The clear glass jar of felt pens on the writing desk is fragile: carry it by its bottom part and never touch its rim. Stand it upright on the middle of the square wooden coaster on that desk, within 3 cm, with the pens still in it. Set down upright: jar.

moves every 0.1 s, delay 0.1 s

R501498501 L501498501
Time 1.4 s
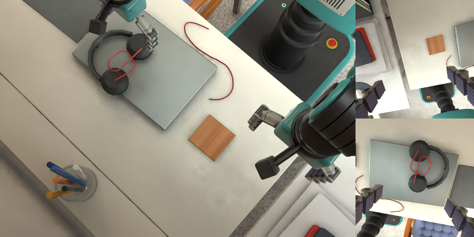C577 R475686341500600500427500568116e537562394 L547660270500600500427500568116e615555339

R501501501 L501501501
R501507501e498510498 L501507501e498510498
R501516500e498519498 L501516501e498519498
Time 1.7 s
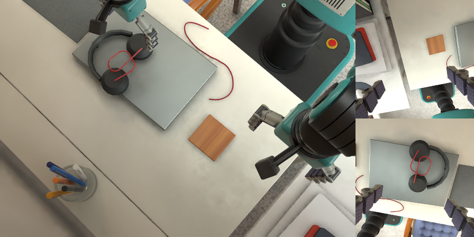C577 R475686341500600500427500568116e537562394 L547660270500600500427500568116e615555339

R500525500e498527498 L500525500e498527497
R500530500e496530497 L500530500e497529496
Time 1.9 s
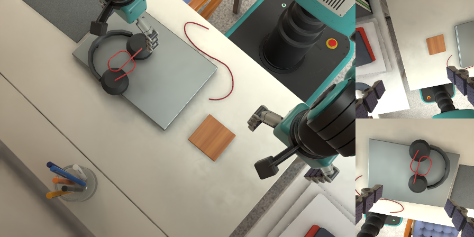C577 R475689341500600500427500568116e537565394 L547662270500600500427500568116e614557339

R501528501e497529497 L501529500e497528497
R501526501e498528498 L501527501e498528498
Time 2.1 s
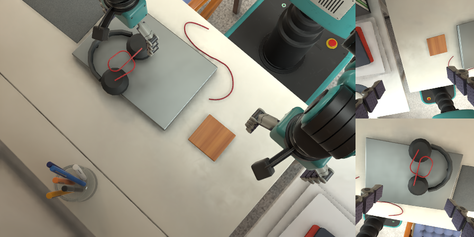C577 R475692341500600500427500568116e536570393 L547666270500600500427500568116e614562339

R501524501e499528499 L501524501e499528499
R501525501e499529499 L501525501e499528499
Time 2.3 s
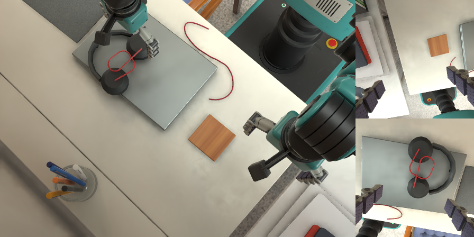C577 R475699341500600500427500568116e536574393 L547672270500600500427500568116e614566339

R501524500e499528499 L501524501e499528499
R501520500e501526501 L501520500e500527500
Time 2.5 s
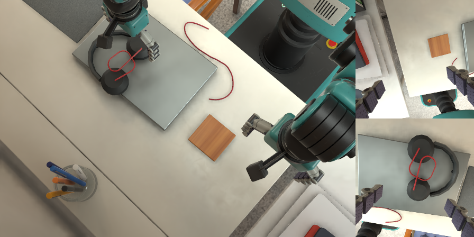C577 R475702341500600500427500568116e536579393 L547675270500600500427500568116e614571339

Re501518501 Le500519500
R501504501
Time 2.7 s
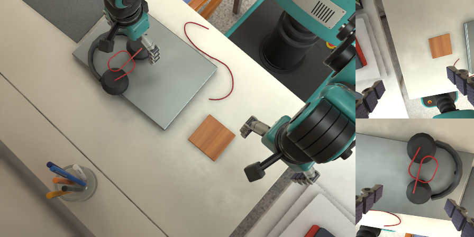C577 R475707341500600500427500568116e536583393 L547681270500600500427500568116e614575339

hold
hold
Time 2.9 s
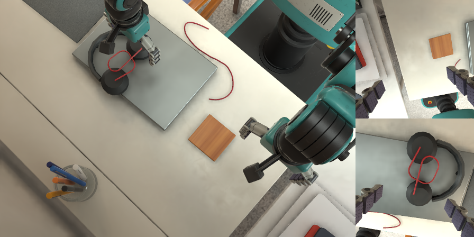C577 R475708341500600500427500568116e537585394 L547682270500600501427500568116e615578339

L500500501
hold
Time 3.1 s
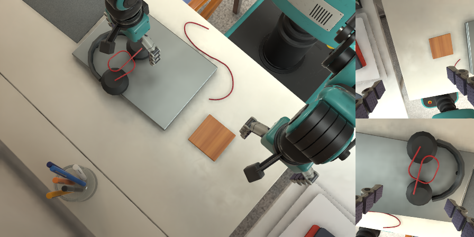C577 R475708341500600500427500568116e537585394 L547682270500600500427500568116e615578339

hold
L493501501
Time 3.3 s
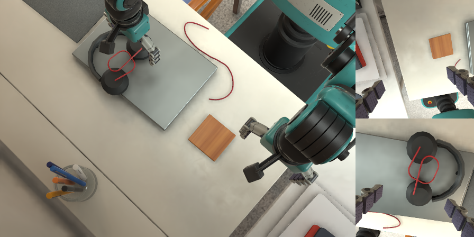C577 R475709341500600500427500568116e537585394 L547682270500600500427500568116e614578339

L483503501499501501500
L468506501496502504500
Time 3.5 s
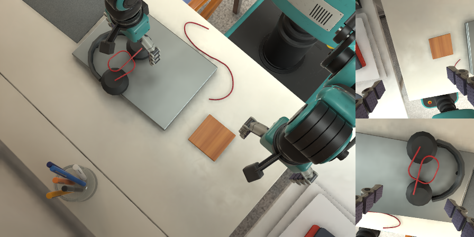C577 R475709341500600500427500568116e537585394 L546682270500600500427500568116e614578339

L455509502492504508500
L445511502488505512500
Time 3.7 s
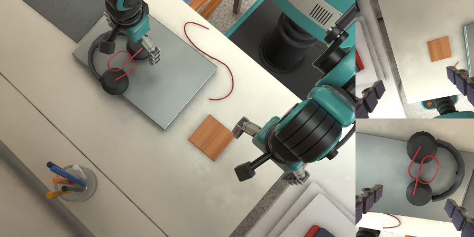C577 R475709341500600500427500568116e537585394 L542683270499600499428500569116e612579338

L441512502486506514500
L439511502485507516500
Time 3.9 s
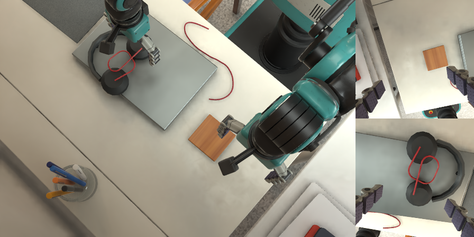C577 R475709341500600500427500568116e537585394 L533685270493600494430500571116e609580339

L439511502484508517500
L439511502484508518500
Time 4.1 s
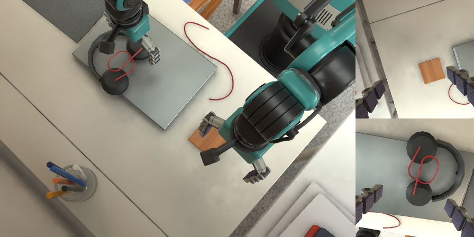C577 R475709341500600500427500568116e537585394 L525687271487598488431500573116e607581339

L439511502485508519500
L438511502486508519500
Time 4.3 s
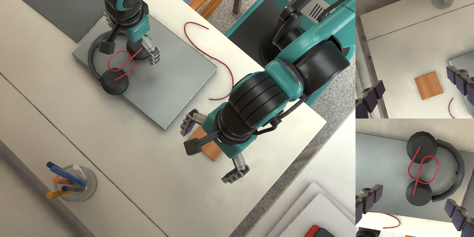C577 R475709341500600500427500568116e537585394 L515689271477595480435500576116e604582339

L439511502486508519500
L439512502486507519500
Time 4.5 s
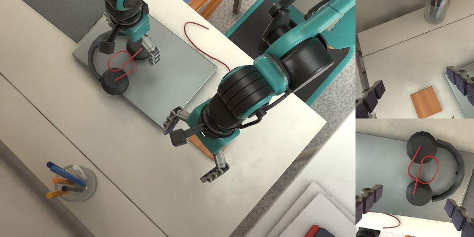C577 R475709341500600500427500568116e537585394 L502692272464589472439500579116e600584339

L440514502486507520500
L440516501487508520500
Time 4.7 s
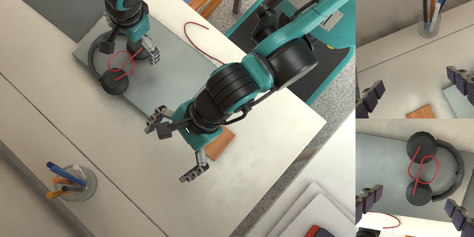C577 R475709341500600500427500568116e537585394 L492695272454582468443500582116e595587338

L441518499488508519500
L444522497490506516500
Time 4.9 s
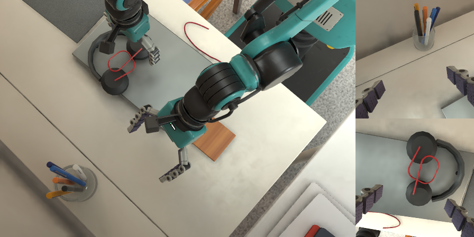C577 R475709341500600500427500568116e537585394 L481697272443574464446500584116e590591337

L448525496493504512500
L460524495496503507500
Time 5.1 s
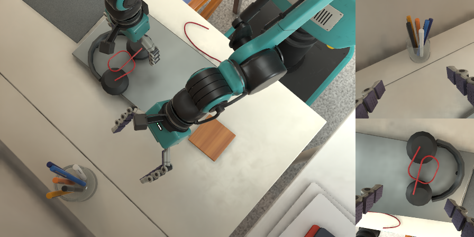C577 R475709341500600500427500568116e537585394 L472701272435566462450500586116e583597335

L473521496
L487513497
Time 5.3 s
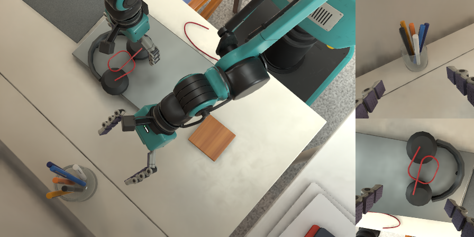C577 R475709341500600500427500568116e537585394 L463706271431561461451500587116e578604333

L495505498
hold
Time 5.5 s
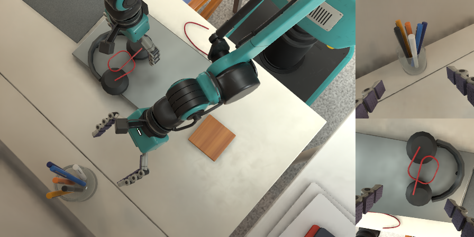C577 R474709341500600500427500568116e537585394 L461708271431561462452500587116e575608332

hold
hold
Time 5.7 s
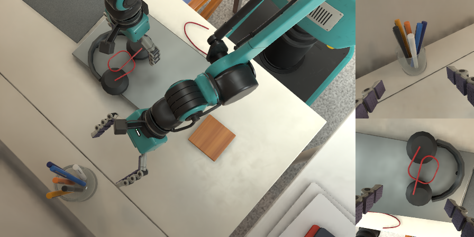C577 R475709341500600500427500568116e537585394 L460709271430561462452500588116e575608332

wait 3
L502497500
hold
L502497500
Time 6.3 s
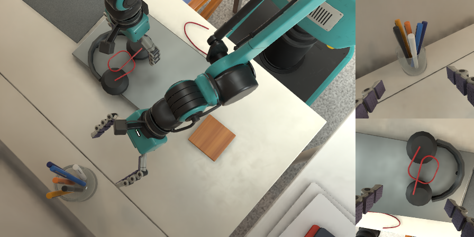C577 R475709341500600500427500568116e537585394 L460709270430561462452500588116e575608332

hold
hold
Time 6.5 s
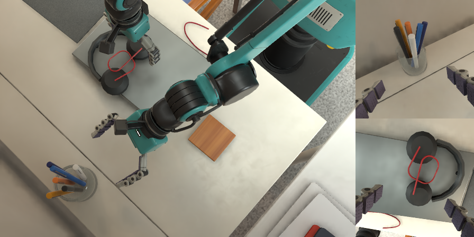C577 R475709341500600500427500568116e537585394 L460709270430561462452500588116e575608332

L497501498
L492506495
L484514491
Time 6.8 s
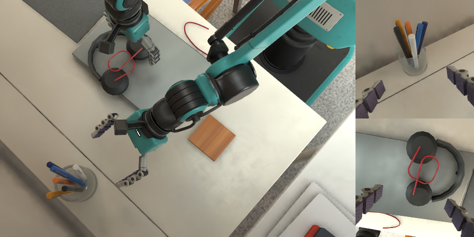C577 R475709341500600500427500568116e537585394 L460709270430561462452500588116e575608332

L478520487
L472525483500499501500
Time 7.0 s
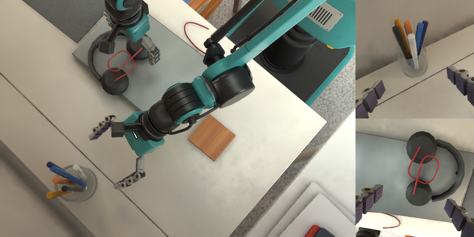C577 R475709341500600500427500568116e537585394 L458711269430561462452500588116e573611331

L470527482
L469527482
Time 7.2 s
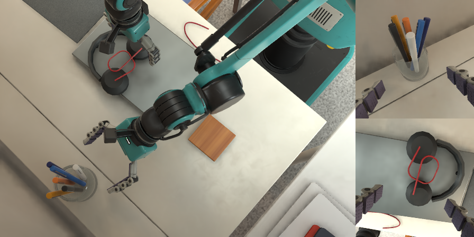C577 R475709341500600500427500568116e537585394 L453716266430561462452500587116e570617329

L471525483
L476520486
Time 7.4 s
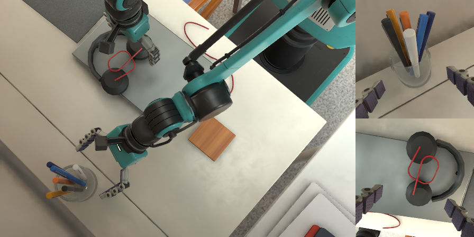C577 R475709341500600500427500568116e537585394 L447721263430560461451500587116e567625328

L482515489
L487511492
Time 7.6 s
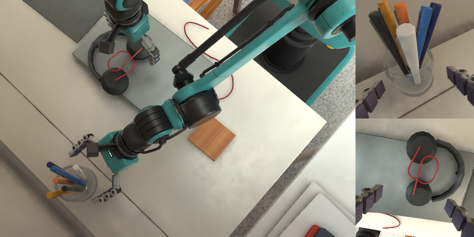C577 R475709341500600500427500568116e537585394 L443725261430560461451500587116e565632326

L490508493
L494505495
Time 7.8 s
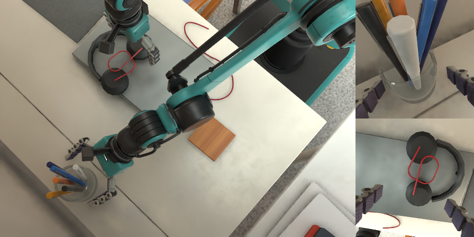C577 R475709341500600500427500568116e537585394 L440727259430560461451500587116e564637326

hold
L500499500
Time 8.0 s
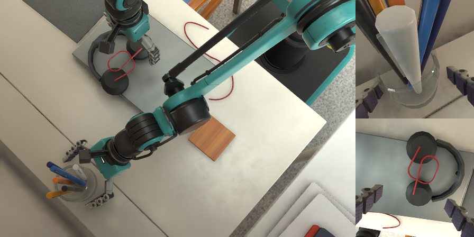C577 R475709341500600500427500568116e537585394 L438729258430560461451500587116e563640325

L501498501499500500460
L501498501499500500460
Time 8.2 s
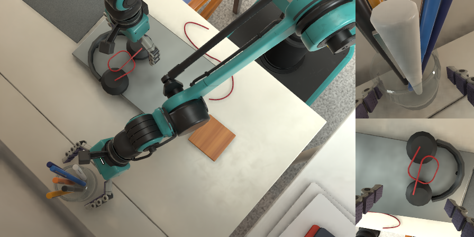C577 R475709341500600500427500568116e537585394 L438729258430560461451500587116e563640325

L501498500500500500460
hold
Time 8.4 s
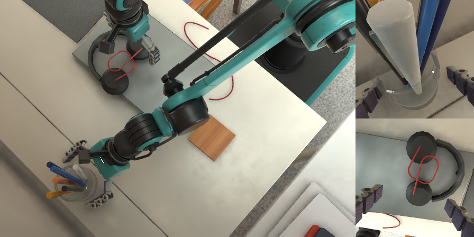C577 R475709341500600500427500568116e537585394 L438729258430560461451500587115e563640325

L501498500500500500460
L501498500500500500490
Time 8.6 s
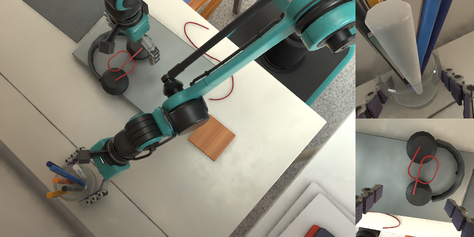C577 R475709341500600500427500568116e537585394 L438729258430560461451500587085e563640325

L500498500500500500490
L500495500500500501490
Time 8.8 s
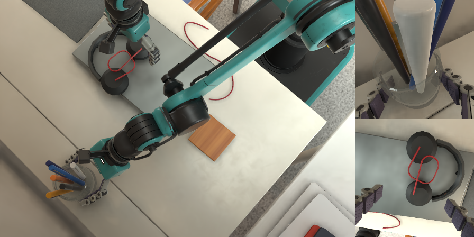C577 R475709341500600500427500568116e537585394 L438729258430560461451500587085e563640325

L500490500
L501484500
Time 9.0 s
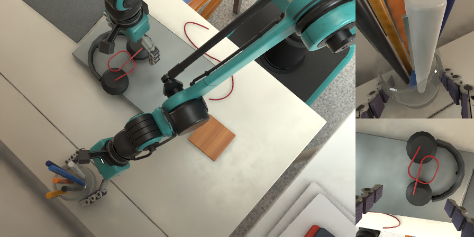C577 R475709341500600500427500568116e537585394 L438729258430560461451500587085e563640325

L502479500500500500500
L502479501
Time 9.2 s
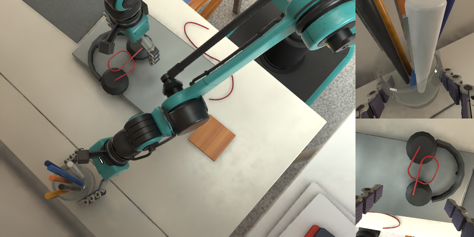C577 R474709341500600500427500568116e537585394 L438727258430560461451500587085e563639325

L502483500
L501488500
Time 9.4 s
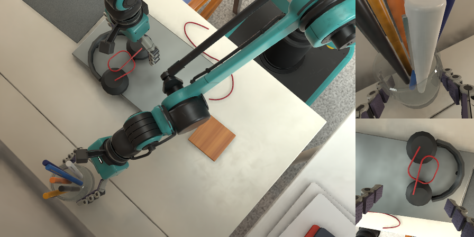C577 R475709341500600500427500568116e537585394 L438724258430560461451500587085e564636326

hold
hold
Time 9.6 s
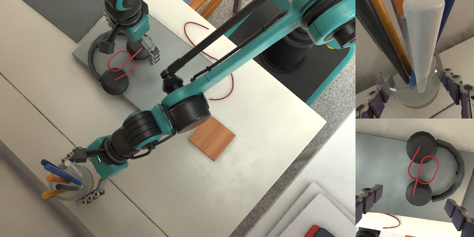C577 R475709341500600500427500568116e537585394 L438722258430560461451500587085e564635326

hold
hold
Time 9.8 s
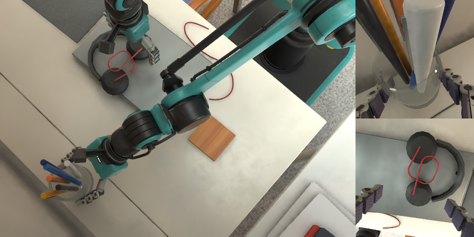C577 R475709341500600500427500568116e537585394 L438721258430560461451500587085e564635326

L508497503
L515497506500502500500
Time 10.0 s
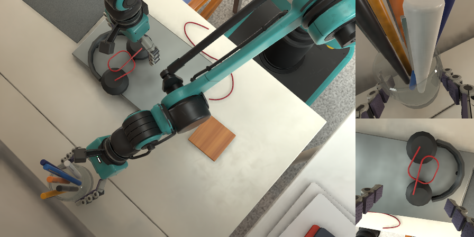C577 R475709341500600500427500568116e537585394 L438721258430560461451500587085e564635326

L526497510500506500500
L536497513500511500500
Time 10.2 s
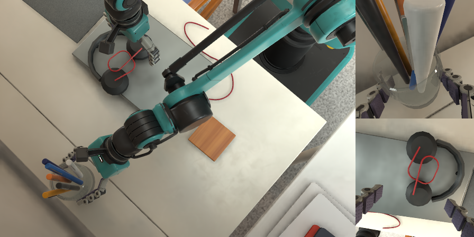C577 R474709341500600500427500568116e537585394 L439721258430560461451500587085e565633326

L545498516500516500500
L552498518500521500500
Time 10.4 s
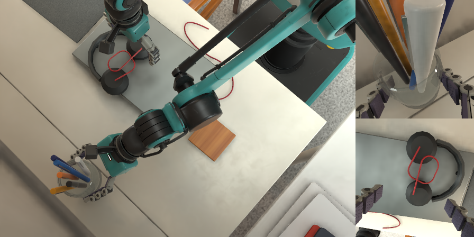C577 R475709341500600500427500568116e537585394 L444721261428560464456500590085e567628325

L555498520501524500500
L556497521501525500500
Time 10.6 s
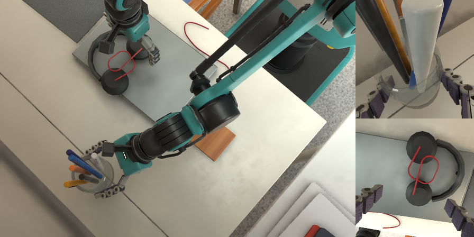C577 R475709341500600500427500568116e537585394 L450721262426560470463500593085e570623323

L556497521501525500500
L556497521500525500500
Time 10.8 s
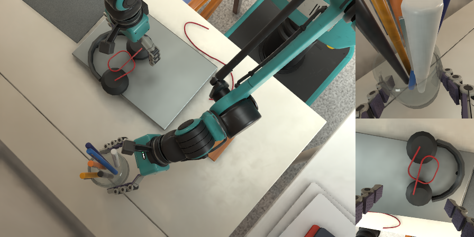C577 R475709341500600500427500568116e537585394 L462722266422560483479500598085e575618321

L556497521500526500500
L556497521500525500500
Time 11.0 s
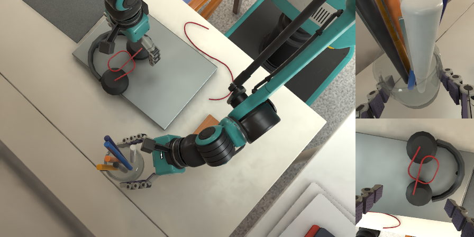C577 R475709341500600500427500568116e537585394 L471721270420560494493500600085e579615318

L553498520501523500500
L548498519501519500500
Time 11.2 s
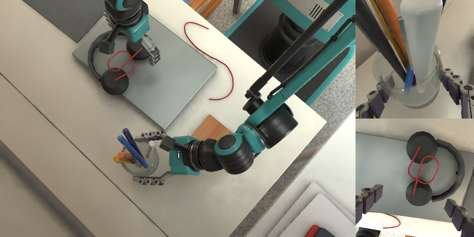C577 R475709341500600500427500568116e537585394 L478721272420560502504501600085e583613315

L538498515501513500500
L528498511
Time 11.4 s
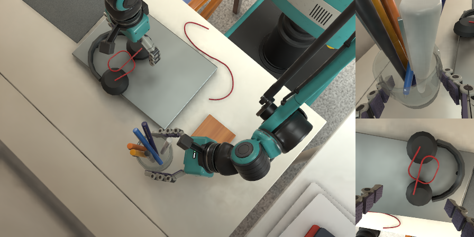C577 R475709341500600500427500568116e537585394 L487721275421560513516501599085e586611313

L517498506
L508498504500502500500
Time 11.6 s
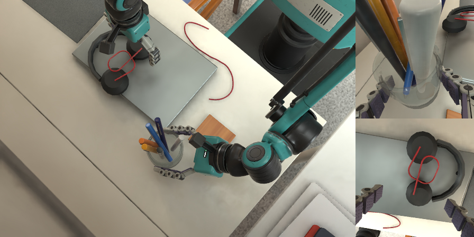C577 R475709341500600500427500568116e537585394 L493721278422560518523500597085e588610312

hold
hold
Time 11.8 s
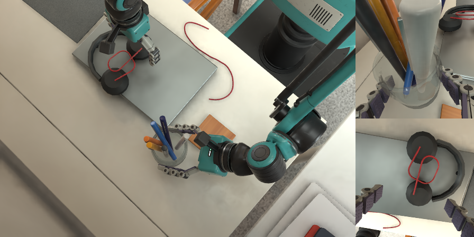C577 R475709341500600500427500568116e537585394 L495721279422560520524500597085e589610312

L502498500500500500500
hold
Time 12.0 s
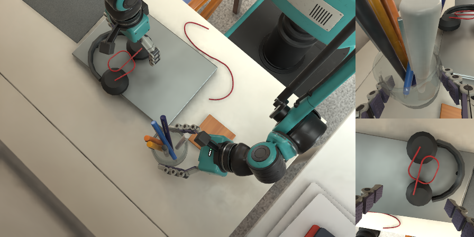C577 R475709341500600500427500568116e537585394 L496721279422560520525500597085e589610312

L504497501
L507497503500501500500
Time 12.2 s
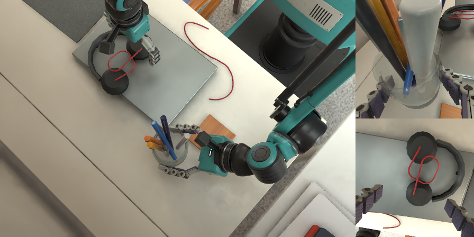C577 R475709341500600500427500568116e537585394 L496721279422560520525500597085e589610312

L514497505500504500500
L522498508500508500500
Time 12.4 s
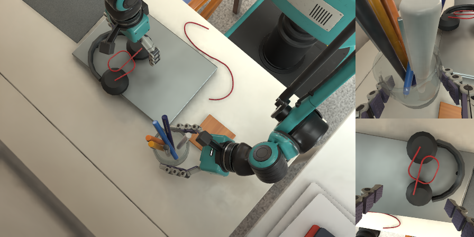C577 R475709341500600500427500568116e537585394 L497721279423560520526500597085e589609312

L530498511500513500500
L536498514500518500500
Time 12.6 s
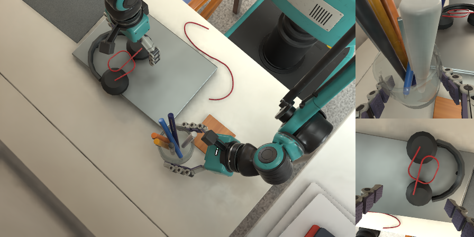C577 R475709341500600500427500568116e537585394 L501721280424560524530500595085e590609311

L540498515500520500500
L542498516501522499500
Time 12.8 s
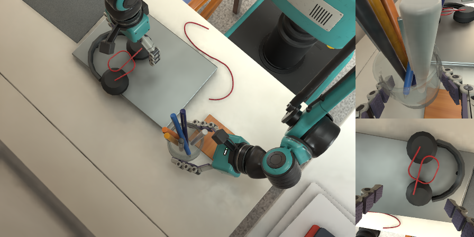C577 R475709341500600500427500568116e537585394 L507721283426560532540501592085e592609310

L540501515501519499500
L535505513501515499500
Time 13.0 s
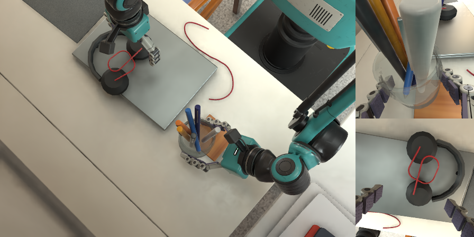C577 R475709341500600500427500568116e537585394 L512721284430560538548500588085e594609308

L527510510500510500500
L518512507
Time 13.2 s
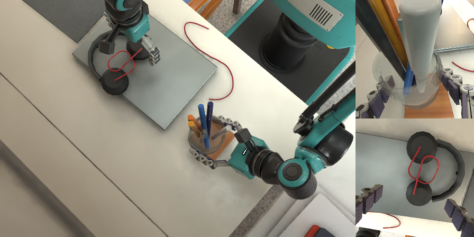C577 R475709341500600500427500568116e537585394 L518722286434560545556500583085e596609306

L510511504
L505508502
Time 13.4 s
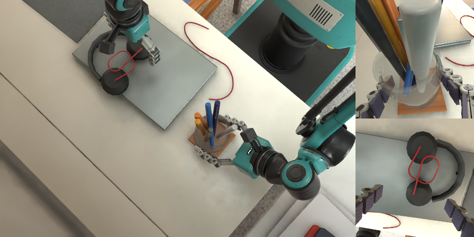C577 R475709341500600500427500568116e537585394 L522725288436560548560500580085e596610305

L502504501
hold
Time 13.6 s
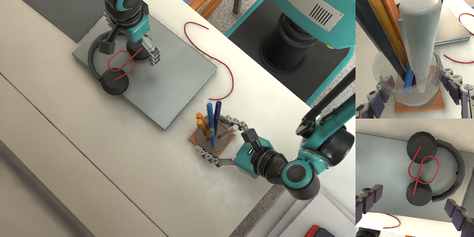C577 R475709341500600500427500568116e537585394 L523727288436560548560500580085e596612304

hold
L501498500500500500500
hold
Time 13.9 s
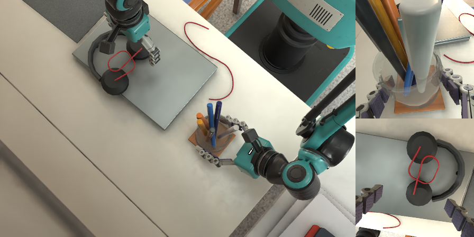C577 R475709341500600500427500568116e537585394 L523727288436560548560500580085e596612304

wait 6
L501498501500500500531
hold
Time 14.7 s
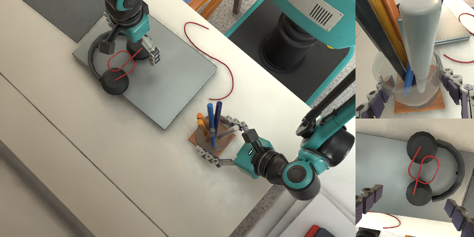C577 R475709341500600500427500568116e537585394 L523727288436560548560500580085e596612304

hold
hold
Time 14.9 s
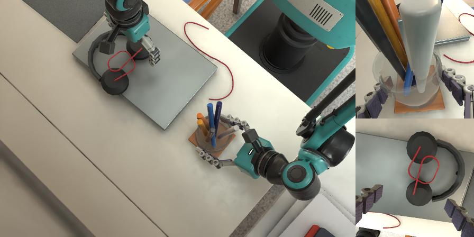C577 R475709341500600500427500568116e537585394 L523727288436560548560500580100e596612304

hold
L503497498
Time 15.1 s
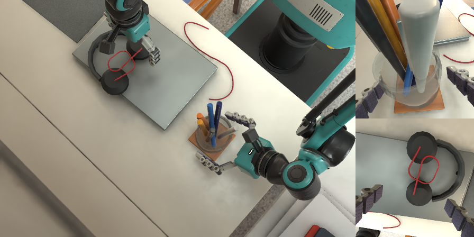C577 R475709341500600500427500568116e537585394 L523727288436560548560500580116e596612304

L507494495500500499500
L515487490
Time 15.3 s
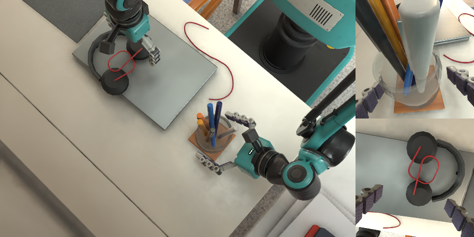C577 R475709341500600500427500568116e537585394 L523727288436560548560500580116e596612304

L523478484
L530468480
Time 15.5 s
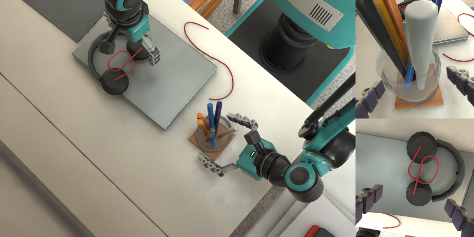C577 R475709341500600500427500568116e537585394 L525725286436560548560500580116e598611304

L534460477
L533456478
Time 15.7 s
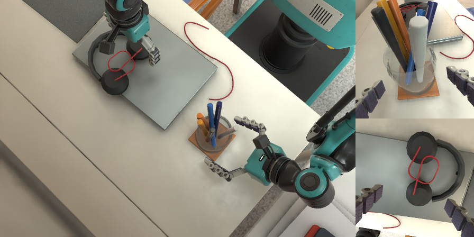C577 R475709341500600500427500568116e537585394 L529721283436560548560500580116e602608304

L530455479
L524461483
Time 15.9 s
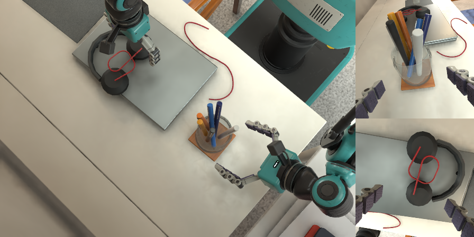C577 R475709341500600500427500568116e537585394 L533716280436560548560500580116e607603305

L518469488
L511479493
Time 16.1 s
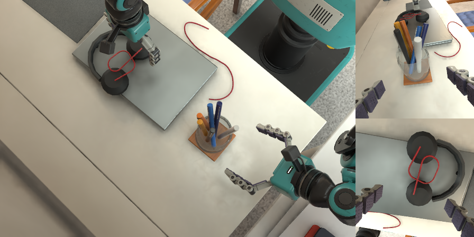C577 R475709341500600500427500568116e537585394 L538708276436560548560500580116e611598307

hold
hold
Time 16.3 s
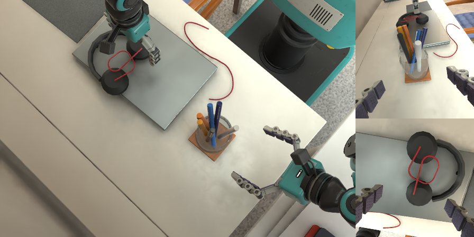C577 R475709341500600500427500568116e537585394 L542703274436560548560500580116e613596308

hold
hold
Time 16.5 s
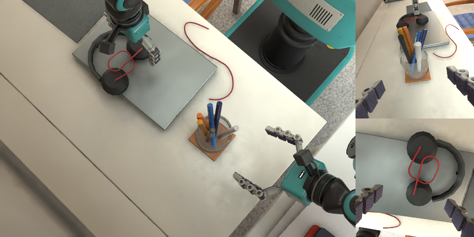C577 R475709341500600500427500568116e537585394 L542702274436560548560500580116e613596309

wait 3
L500499502
hold
hold
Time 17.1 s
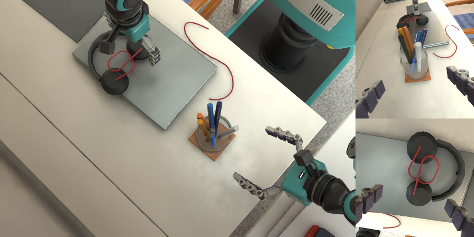C577 R475709341500600500427500568116e537585394 L542702274436560548560500580116e613596309

hold
hold
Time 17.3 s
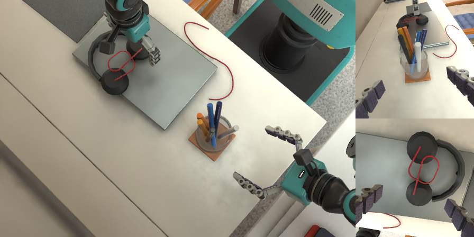C577 R475709341500600500427500568116e537585394 L542702274436560548560500580116e613596309

hold
hold
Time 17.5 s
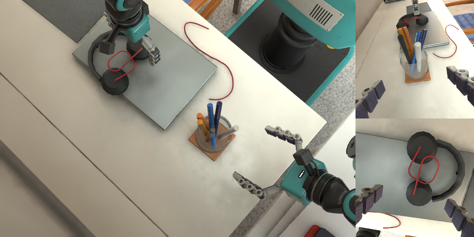C577 R475709341500600500427500568116e537585394 L542702274436560548560500580116e613596309

hold
hold
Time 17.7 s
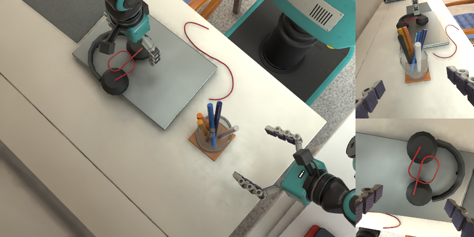C577 R475709341500600500427500568116e537585394 L542702274436560548560500580116e613596309

hold
hold
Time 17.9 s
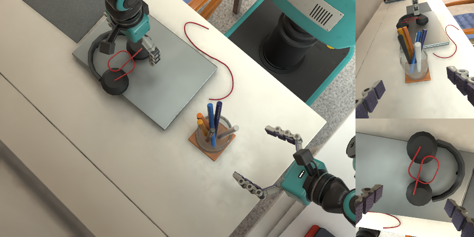C577 R475709341500600500427500568116e537585394 L542702274436560548560500580116e613596309

done
